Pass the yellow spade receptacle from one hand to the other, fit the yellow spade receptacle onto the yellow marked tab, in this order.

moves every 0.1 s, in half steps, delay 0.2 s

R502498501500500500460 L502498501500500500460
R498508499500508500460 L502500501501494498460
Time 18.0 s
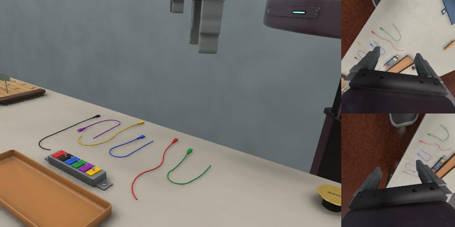C521 R504502448501600500505500400094e551395458 L514514367500600500505500400094e549397369

R491522495500520500460 L500504500501486494460
R485540489500534500468 L497508501501476489474
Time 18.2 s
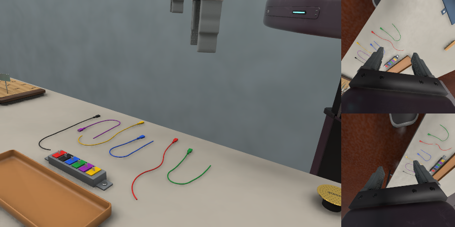C521 R504502448501600500504500400064e551395458 L514514367501600500505500400061e549397369

R478554486500546500500 L496510503502466485500
R472564484499556502500 L495512504504460481500
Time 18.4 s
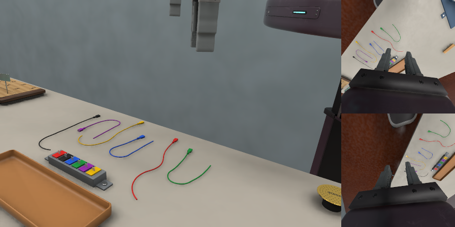C521 R503505447501600500495500400026e549396457 L513514367503600501512500401028e548398369

R472570484499564502500 L494514506506456481500
R475572484499566502500 L494514506508452482500
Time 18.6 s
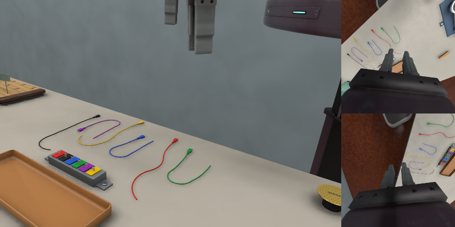C521 R500512445502600500477501403021e544400455 L513516368509600502525500403028e545399368

R477572485499566502500 L496514507510452483500
R478570486499566502500 L496514507512452484500
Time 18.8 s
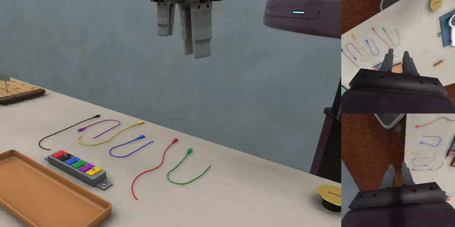C521 R497519444502600500455501411021e539405454 L512517368516599507540500408028e542402367

R477568487498568503500 L493514508513452485500
R479568488500568504500 L491514509515452485500
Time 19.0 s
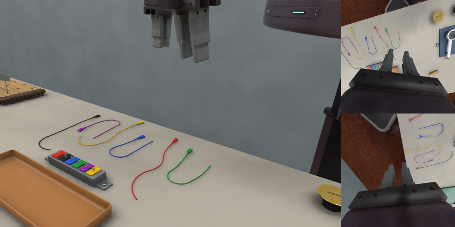C521 R494527442502600500435501424021e533410452 L511519369520597514556500417028e538405365

R481568489501566503500 L490514510517454486500
R483566490499568502500 L490514510519452487500
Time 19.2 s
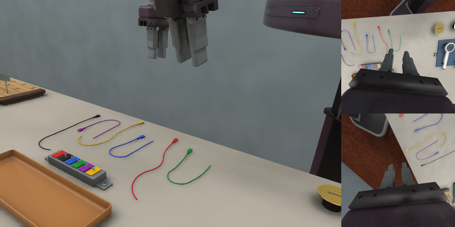C521 R492534441501600500419501442021e529416450 L510520370523595522570500428028e536408363

R484564491499568502500 L488512509518452489500
R486564492499566502500 L488512509518454492500
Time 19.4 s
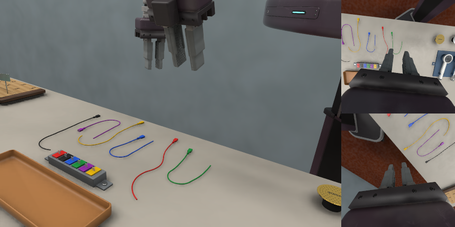C521 R490542440501600500407501463021e525422449 L509522371523592532581500441028e533411360

R489564491499566502500 L488512509520452493500
R491562492499568502500 L488512509522452494500
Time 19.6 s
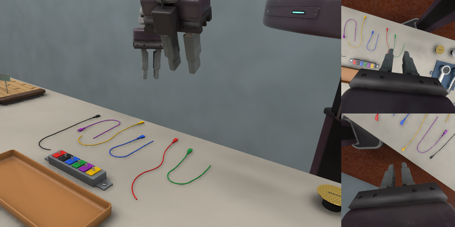C521 R488549439501600500401501486021e522428448 L507523372521589541590500456028e532413357

R491560495499568502500 L486512508521452496500
R493558496499566502500 L483512509522452498500
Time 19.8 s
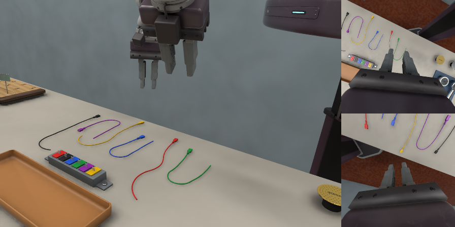C521 R487555438501600500401501510021e519435447 L505525373515585551596500472028e531416354

R495556497501566503500 L483512509522452501500
R497552498501558503500 L484510507520458502500
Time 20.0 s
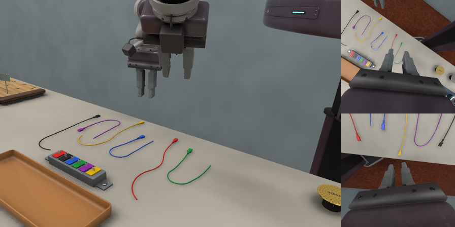C521 R486562437501600500406501534021e517441446 L503526373507581559599500489028e530418350

R498548499499544502500 L488506505515464502500
R499538502499524502500 L494504503511474501500
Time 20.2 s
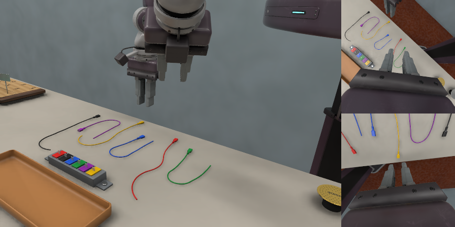C521 R485568437501600501416500555021e516446445 L501528374496576565600500506028e531421347

R501528503499510502500 L496502503507484504500
R502514501 L500500504503494502500
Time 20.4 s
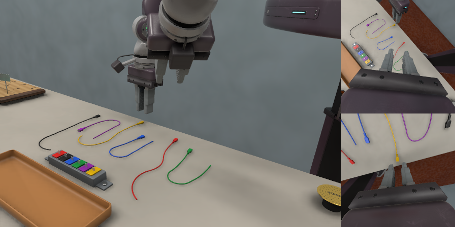C521 R485573437501600500425500566021e515451445 L500529374488572568598499518028e531422345

R502504501
hold
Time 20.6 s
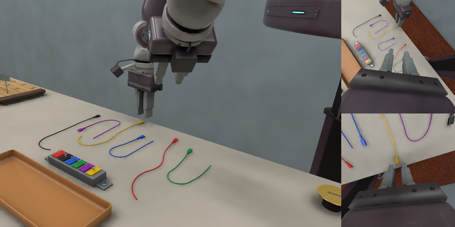C521 R485576437500600500426500567021e514455445 L499529375484571569598500522028e531423344

hold
hold
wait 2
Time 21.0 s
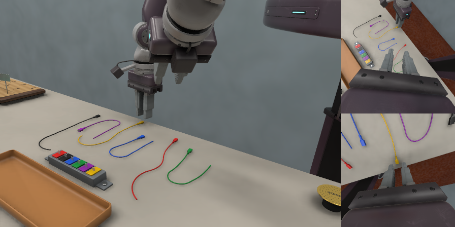C521 R485576437500600500426500567021e514455445 L499529375485571569598500522028e531424344

R503498502 L503496502
L505496503
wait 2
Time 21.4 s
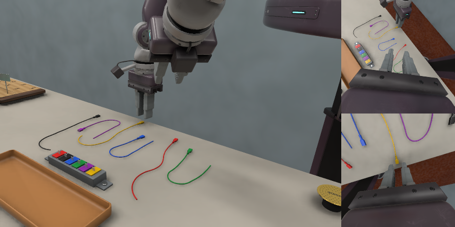C521 R485576437500600500426500567021e514455445 L500529375485571569598500522028e531423344

hold
R502500501
R503506502500502500500
R504510500
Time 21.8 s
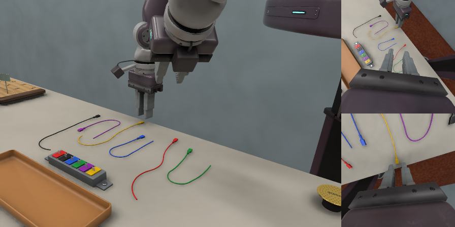C521 R485576437500600500426500567021e514455445 L500529375485571569598500522028e531423344

R503510499500502500500
R503508499
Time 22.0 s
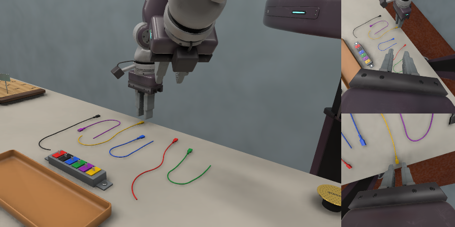C521 R485576437500600500426500568021e514456445 L500529375485571569598500522028e531423344

R502510501500502500500
R502510501
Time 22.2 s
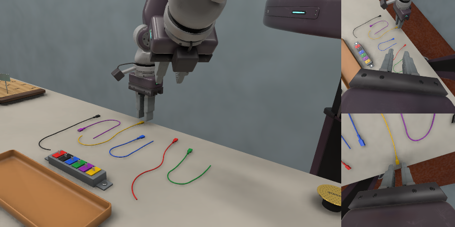C521 R485578437500600500427500568021e514457444 L500529375485571569598500522028e531423344

R502508501
R502506501
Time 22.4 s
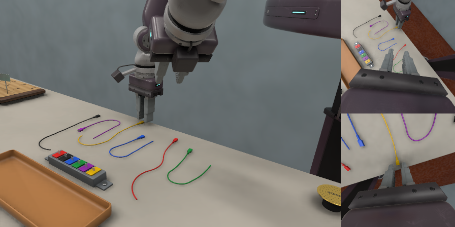C521 R485579436501600500427500568021e514458444 L500529375485571569598500522028e531423344

R502506501
R502504501
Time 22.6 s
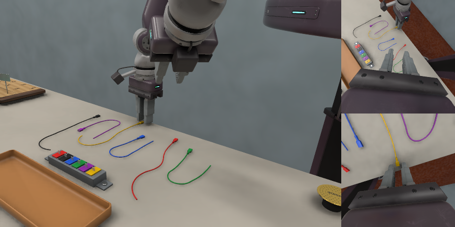C521 R485580436501600500427500569021e514459444 L500529375485571569598500522028e531423344

R502498501
hold
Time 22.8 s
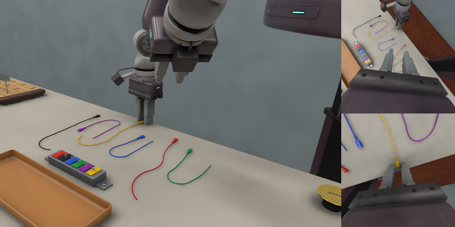C521 R485581436501600500427500569021e514460444 L500529375485571569598500522028e531423344

hold
hold
hold
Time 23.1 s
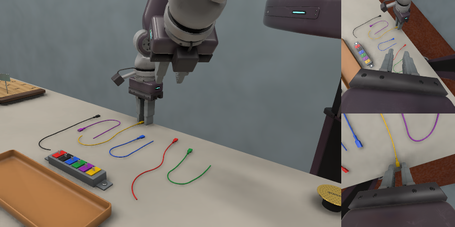C521 R485581436501600500427500569021e514460444 L500529375485571569598500522028e531423344

hold
R502498501500500500478
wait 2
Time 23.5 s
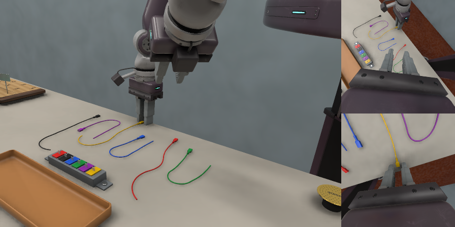C521 R485581436500600500427500569021e514460444 L500529375485571569598500522028e531423344

hold
hold
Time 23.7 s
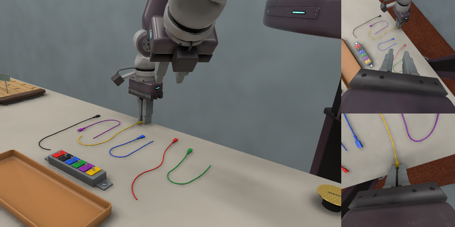C521 R485581436501600500427500569008e514460444 L500529375485571569598500522028e531423344

hold
R501482503
R502464501
R504442500
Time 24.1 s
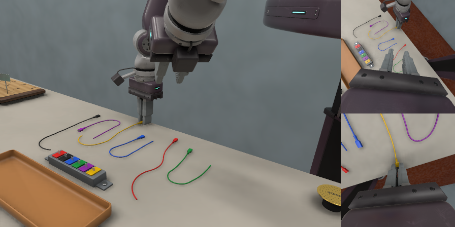C521 R485580436501600500427500569008e514460444 L500529375485571569598500522028e531423344

R504428497499498502500
R502424492494490506500
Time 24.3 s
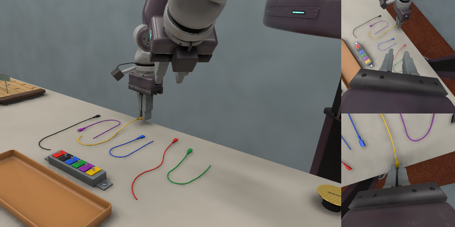C521 R485576436500600500427500569008e514456444 L500529375485571569598500522028e531423344

R502428488488480509500
R504438484482472511500
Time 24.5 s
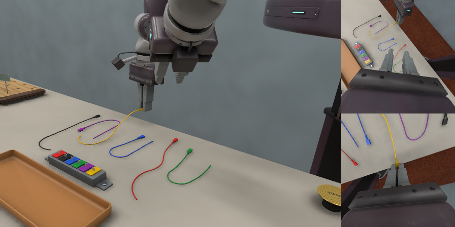C521 R485568436499600499426499568008e515449444 L500529375485571569598500522028e531423344

R502444480478466515500
R503450474475464516500
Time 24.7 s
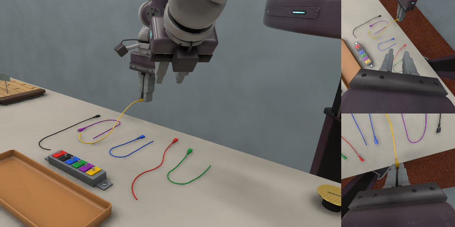C521 R485561434495600494421499561008e517442445 L500529375485571569598500522028e531423344

R505452471473462512500
R506454464471462511500
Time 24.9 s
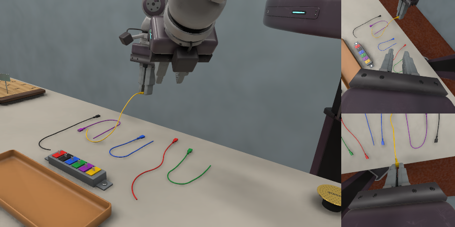C521 R485556432490599486414499551008e520437447 L500529375485571569598500522028e531423344

R508456461471462511500
R511460456472464509500
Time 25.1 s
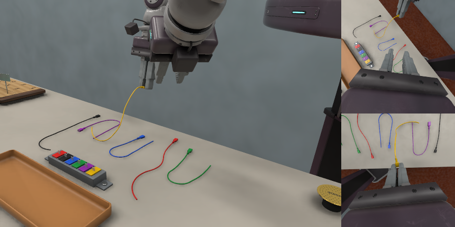C521 R486551429489596475408500540008e525435450 L500529375485571569598500522028e531423344

R514462451471464507500 L501498503
R516468443470464504500 L498498512
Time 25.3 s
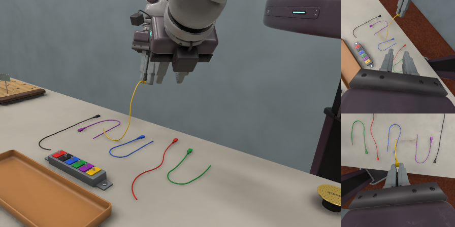C521 R487547424489593465404499527008e529434452 L500529375485571569598500522028e531423344

R519472437469462503500 L496498523
R520478431468462500500 L494500536
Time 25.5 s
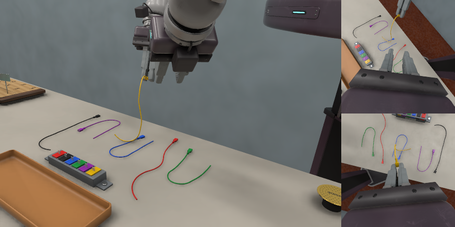C521 R488543419493589455401499515008e531434453 L500529375485571569598500522028e531423344

R522482428469464498500 L493502542
R522488432471468498500 L491510545
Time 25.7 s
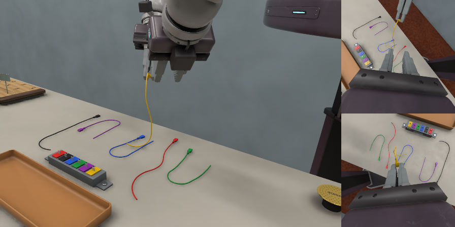C521 R490541412498584445400500502008e531436453 L499529378485571569598500522028e531423346

R522494441478474499500 L493516542
R517498454483482497500 L495516534
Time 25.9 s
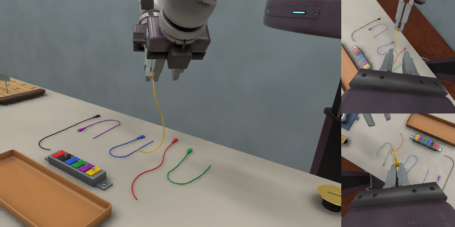C521 R492539405507578437401500490008e530439452 L498529383485571569598500522028e530423349

R512498470489488499500 L496514523
R508498486 L498510515
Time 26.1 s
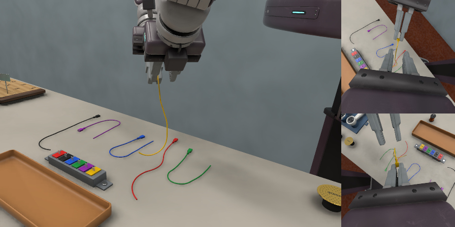C521 R493539399512573433402500482008e529442450 L497531387485571569598499522028e528425352

R505498496497498501500 L501506510
hold
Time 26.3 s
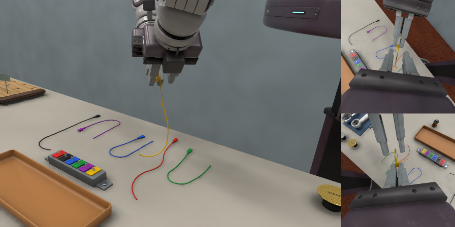C521 R494539396515571431402500478008e528444449 L496533389485571569598500522028e527426353

hold
hold
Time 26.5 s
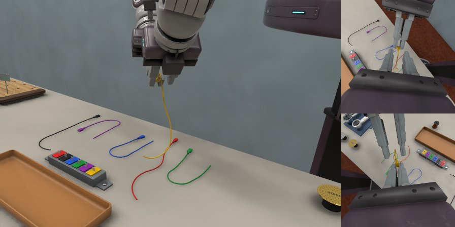C521 R495539396515571431402500478008e528444448 L496534389485571569598500522028e526427354

hold
hold
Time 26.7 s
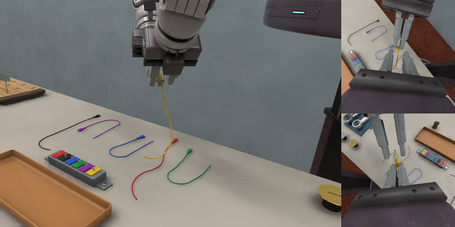C521 R495539396515570431402500478008e528444449 L496534389485571569598500522028e526427354

hold
hold
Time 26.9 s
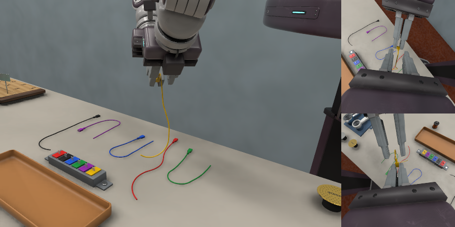C521 R494539396515571431402500478008e528444449 L496534389485571569598500522028e526427354

hold
hold
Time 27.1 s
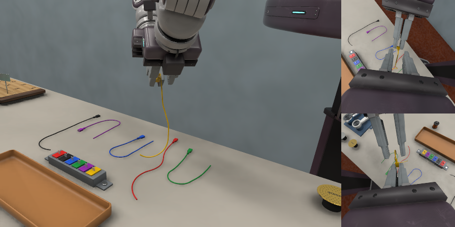C521 R494539396515571431402500478008e528444449 L496534389485571569598500522028e526427354

hold
L499500506499498502492
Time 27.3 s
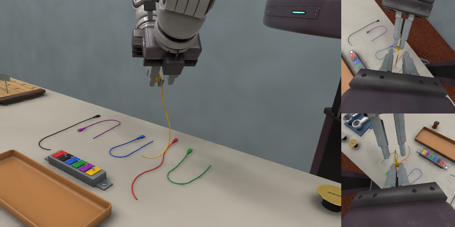C521 R494539396515571431402500478008e528444449 L496534389485571569598500522028e526427354

L498502512497498501486
L499504513
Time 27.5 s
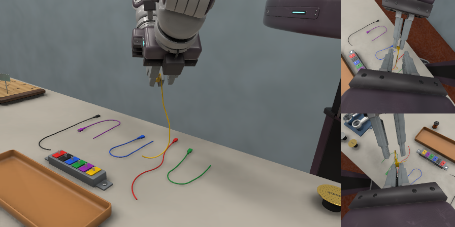C521 R494539396515571431402500478008e528444449 L496534389484571569598500522025e526427354

L499504511498500499500
L501504507
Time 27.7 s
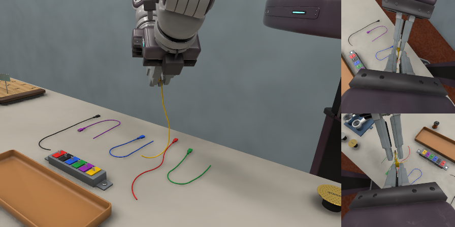C521 R494539396515571431402500478008e528444449 L496534391484572568597500523014e526427355

hold
L501500503
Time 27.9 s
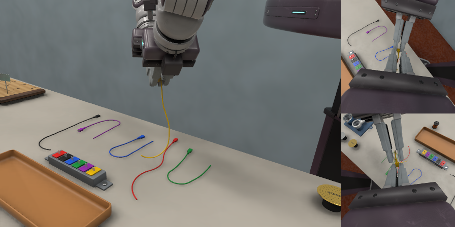C521 R494539396515571431402500478008e528444449 L495535392484572568597500523014e526428356

hold
L502498501499500502486
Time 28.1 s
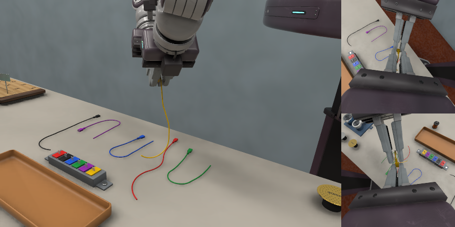C521 R494539396515571431402500478008e528444449 L495535392484572568597500523014e526428356

hold
hold
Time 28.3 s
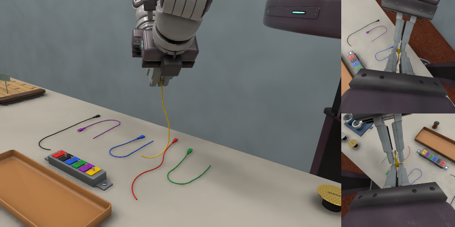C521 R494539396515571431402500478008e528444449 L495535392484572568597500523014e526428356

hold
hold
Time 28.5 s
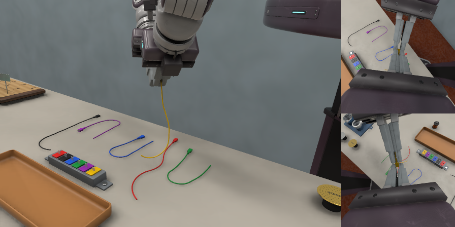C521 R494539396515570431402499478008e528444449 L495535392484572567597500523004e526428357

hold
hold
R502498501500500500522
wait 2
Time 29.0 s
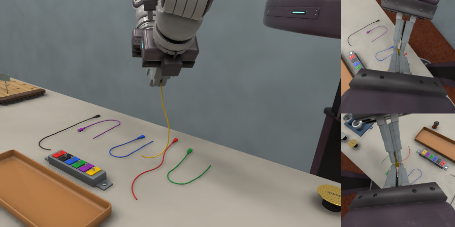C521 R494539396515570431402500478010e528444449 L495535392484572567597500523004e526428357

hold
R501492507 L498494499498502499500
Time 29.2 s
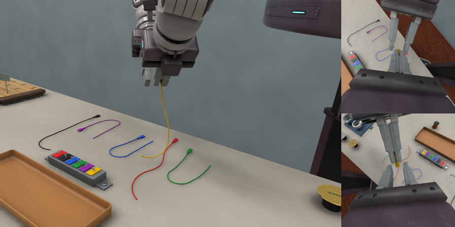C521 R494539396515570431402500478030e528444449 L495535392484572567597501523004e526428357

R498484520 L489486491
R496476537 L477474480492508498500
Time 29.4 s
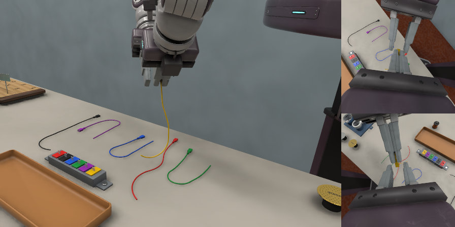C521 R494539396515571431402500478030e528444449 L495535392484572567597500523004e526428357

R493472549 L468464468483518497500
R488472558e487474532 L456462455474528497500e499480502
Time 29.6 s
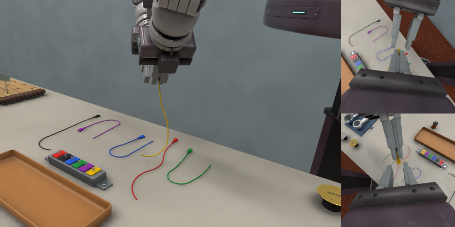C521 R494537399515570431402499478030e528443450 L493533391485573567598500522004e526427356

R488480562 L449466448467534498500
R488488558e464472528 L446476445463538497500e495494509
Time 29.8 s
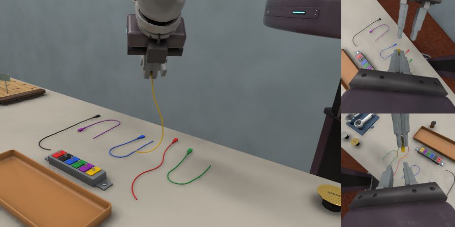C521 R493534404515570431402499478030e528441452 L490529387491577563599500514004e526424356

R492494546 L448488446461538501500
R497498530 L450504447461538504500
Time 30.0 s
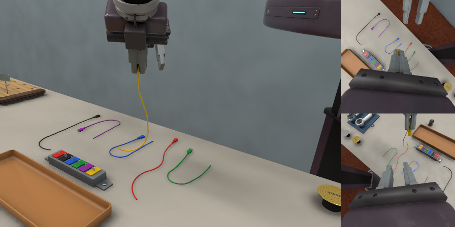C521 R491533410515570431402499478030e526438456 L484526381499584554600500501004e526423357

L457518453462538506500
R503498504 L463530456462538511500
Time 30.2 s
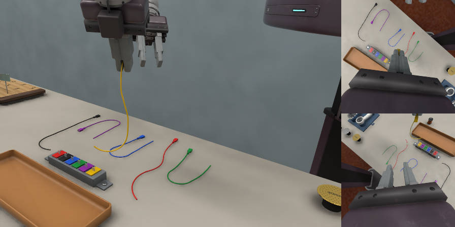C521 R490532414515570430402499478030e523435459 L478526375506591542599500487004e524423358

L469542462463538513500
L472552468464540514500
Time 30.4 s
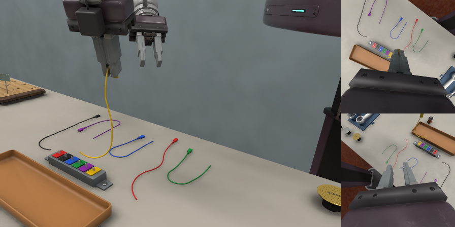C521 R490532415515570431402499478030e523436459 L474528370509595529596499473004e521426360

L475562475465540517500
L480578479473530515500
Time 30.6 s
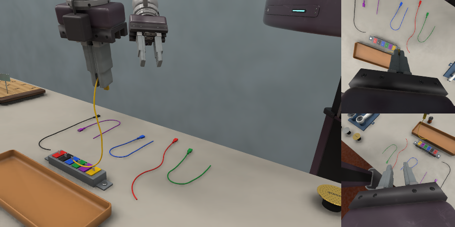C521 R490532415515570431402500478030e523436459 L471533366507598516592500461004e519430362

L483598486485516510500
R503498499 L490604490
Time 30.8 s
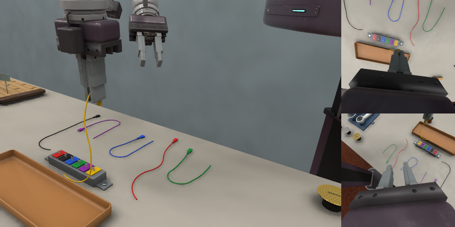C521 R490532415515570431402500478030e522436459 L468540364503600504586499448004e517434364

L497592494
L501566498
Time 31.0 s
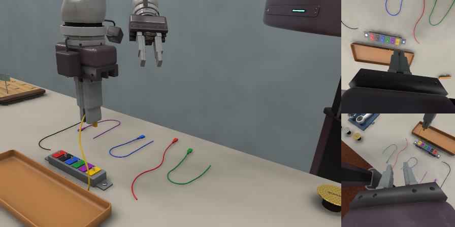C521 R490532415515570431402500478030e522436459 L466550362501600500584499445004e515441365

L504538500
L504518500
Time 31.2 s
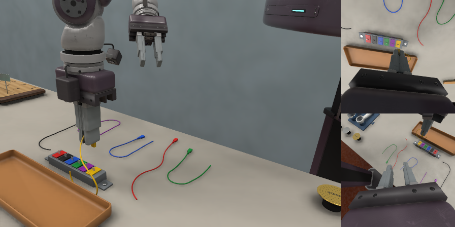C521 R490532415515570431402500478030e523436459 L465559362501600500584499445004e513450365

hold
hold
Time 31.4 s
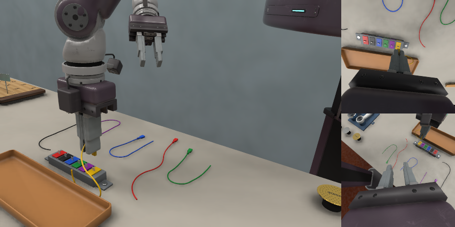C521 R490532415515570431402500478030e523435459 L465562362501600500584499445004e513454365

L502498501
hold
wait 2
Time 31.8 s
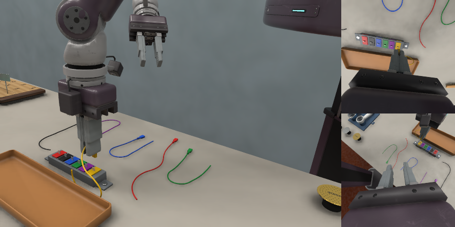C521 R490532415516570431402500478030e523436459 L465563362500600500584500445004e513455365

L503500499
L501504498
L499508497
L498510499
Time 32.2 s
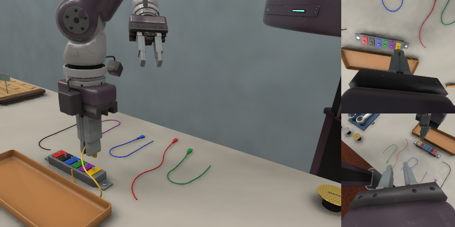C521 R490532415516570431402500478030e523436459 L465563362500600500584499445004e513455365

L500510500
L500510500
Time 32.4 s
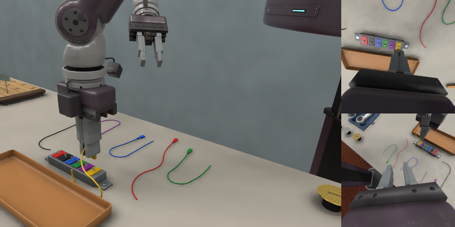C521 R490532415515570431402500478030e523436459 L465564361501600500584499445004e513456365

L503510499
L503510499
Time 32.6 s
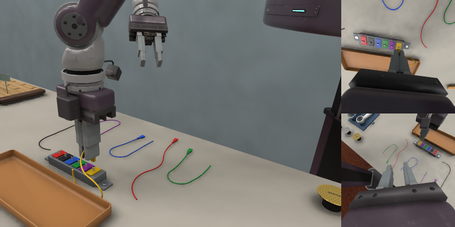C521 R490532415516570431402500478030e523436459 L465565361501600500584499445004e513458365

Re500502500 L502510501e492508498
L502510501
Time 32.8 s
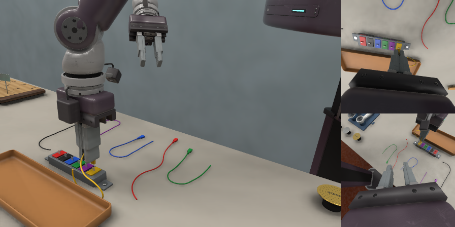C521 R490532415515570431402500478030e523436459 L465567361501600500584499445004e512459365

L502510501
L502510501
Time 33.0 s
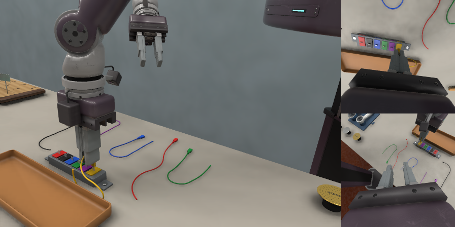C521 R490532415515570431402500478030e523436459 L465568361500600500584499445004e512460365

L502512501
L502516501
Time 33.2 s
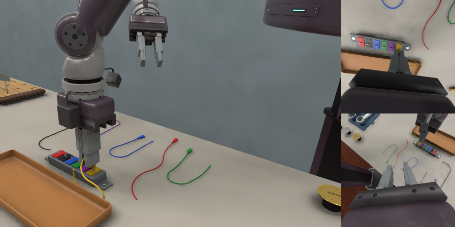C521 R490532415516570431402500478030e523436459 L465569361501600500584499445004e511460365

L503522502
L504524500
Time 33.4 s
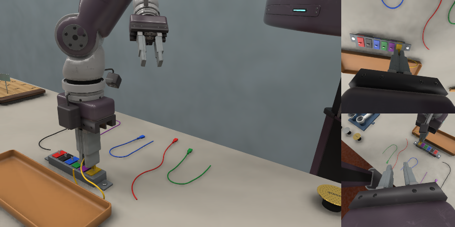C521 R490532415515570431402500478030e523436459 L465569361500600500584499445004e511461365

L504526500
L504528500
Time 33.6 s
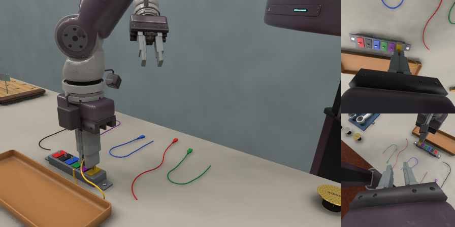C521 R491532415515570431402500478030e522436459 L465569361500600500584499445004e511462365

L504530500
L504528500
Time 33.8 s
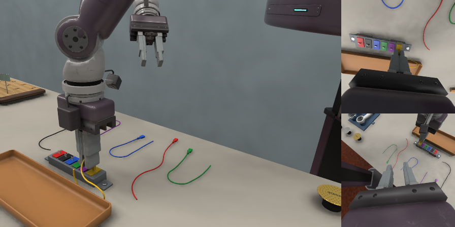C521 R491532415515570431402499478030e522436459 L465570361500600500584500445004e511462364

L504532500
L500500500
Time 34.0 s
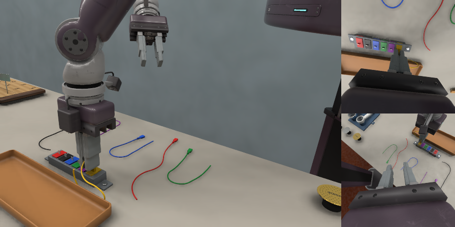C521 R490532415515570431402499478030e522436459 L465571361500600500584499445004e511463364

hold
L502500501
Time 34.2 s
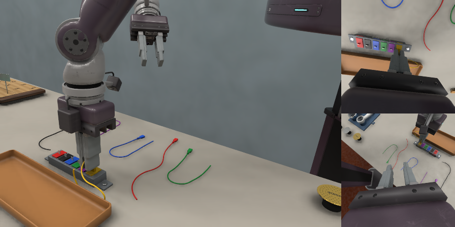C521 R491532415515570431402499478030e522436459 L465571361500600500583500445004e511464364

hold
hold
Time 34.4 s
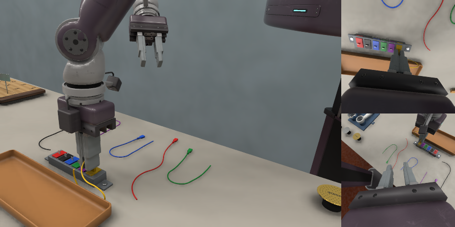C521 R490532415516570431402500478030e522436459 L465571361501600500584499445004e511462364

hold
R502500501 L503496502
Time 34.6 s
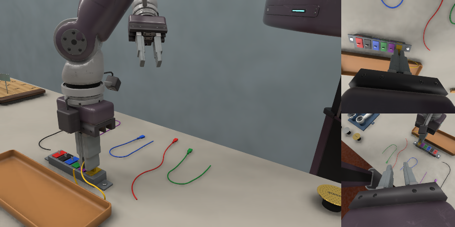C521 R490532415516570431402500478030e523436459 L465571361501600500584499445004e511462364

L503490502
hold
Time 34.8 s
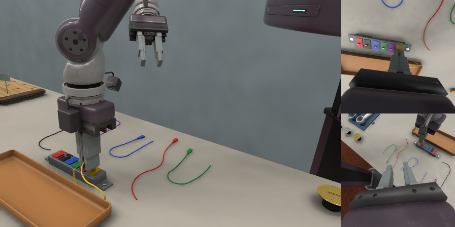C521 R490532415515570431402500478030e523436459 L465571361500600500584499445004e511462365

hold
hold
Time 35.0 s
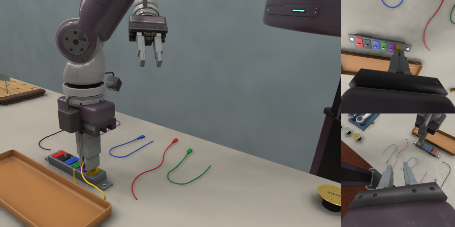C521 R490532415516570431402500478030e523436459 L465571361500600499584500445004e511461365

L506496501
hold
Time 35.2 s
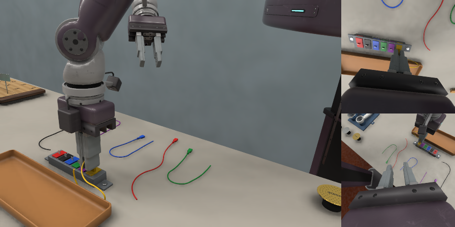C521 R490532415516570431402500478030e523436459 L465571361500600499584499445004e512461365

hold
hold
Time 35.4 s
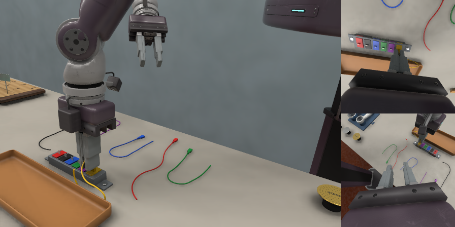C521 R490532415515570431402500478030e523435459 L465571361500600499584500445004e512461365

L502498501500500500500
hold
hold
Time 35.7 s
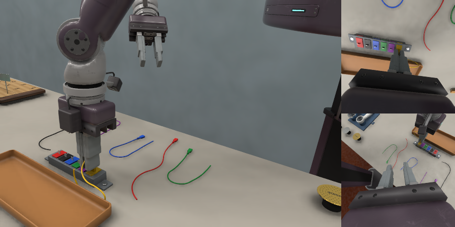C521 R490532415516570431402500478030e523436459 L465571361500600499584500445004e512461365

hold
L502498501500500500521
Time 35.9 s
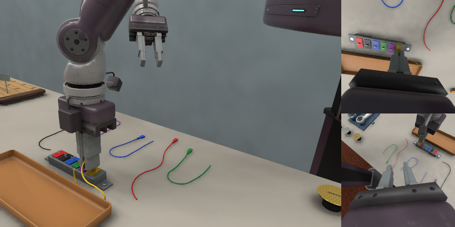C521 R490532415516570431402500478030e523436459 L465571361500600499584500445004e512461365

hold
L504498500
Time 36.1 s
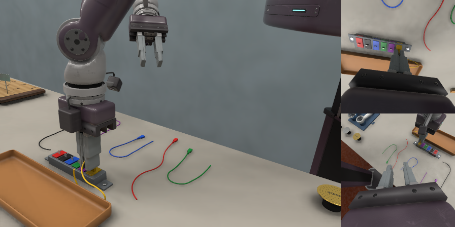C521 R490532415516570431402500478030e523436459 L465571361500600499584500445004e512461365

hold
L503492499
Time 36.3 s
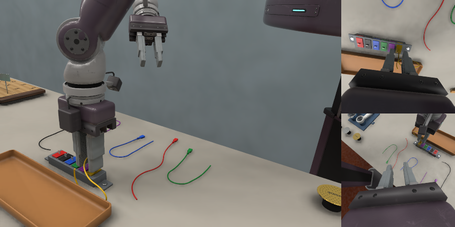C521 R490532415516570431402500478030e523436459 L465570361500600499584500445025e512461365

L503474502501500498500
L504450505
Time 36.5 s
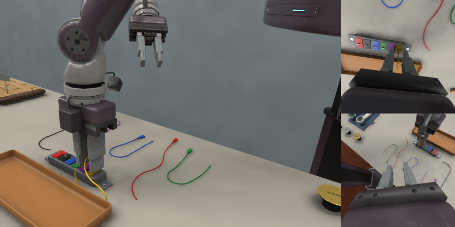C521 R490532415516570431402500478030e523436459 L465570361500600499584500445025e512461365

L508428511
L513416519
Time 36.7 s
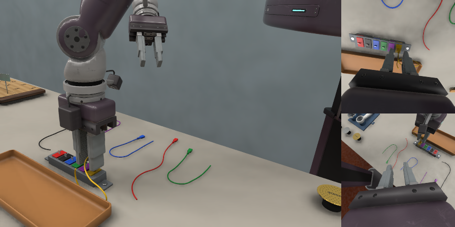C521 R490532415516570431402500478030e523436459 L465568361500600500584500445025e512459365

L519420524
L519434527
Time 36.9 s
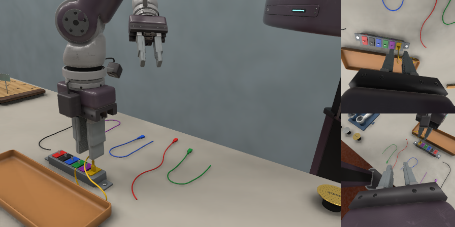C521 R490532415516570431403500478030e523436459 L465562362500600500584500445025e512452365

L515456522
L511474513
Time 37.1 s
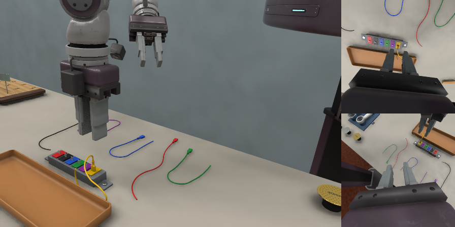C521 R490532415516570431403500478030e523436459 L467553364500600500584500445025e514444367

L506488506
hold
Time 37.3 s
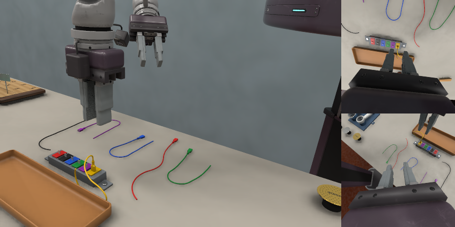C521 R490532415516570431403500478030e523436459 L468548367500600500584500445025e515439368

hold
hold
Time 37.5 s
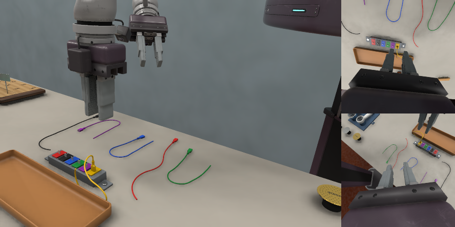C521 R490532415516570431403500478030e523436459 L469547367500600500584500445025e515438369

hold
hold
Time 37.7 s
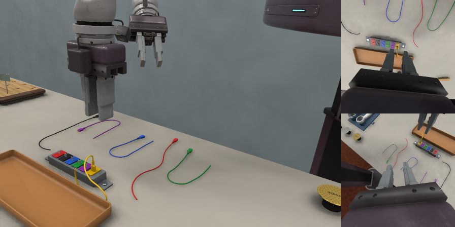C521 R490532415516570431402500478030e523436459 L469547367500600500584499445025e515438369

hold
hold
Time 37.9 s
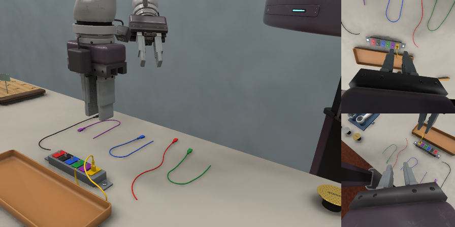C521 R490532415516570431402500478030e523436459 L469547367500600500584499445025e515438369

hold
hold
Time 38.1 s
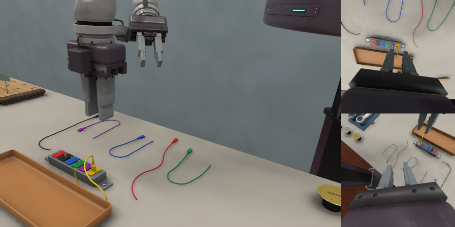C521 R490532415516570431402500478030e523436459 L469547368501600500584499445025e515438369

hold
hold
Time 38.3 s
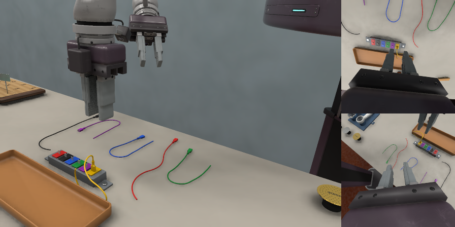C521 R490532415516570431402500478030e523436459 L469547367501600500584499445025e515438369

done
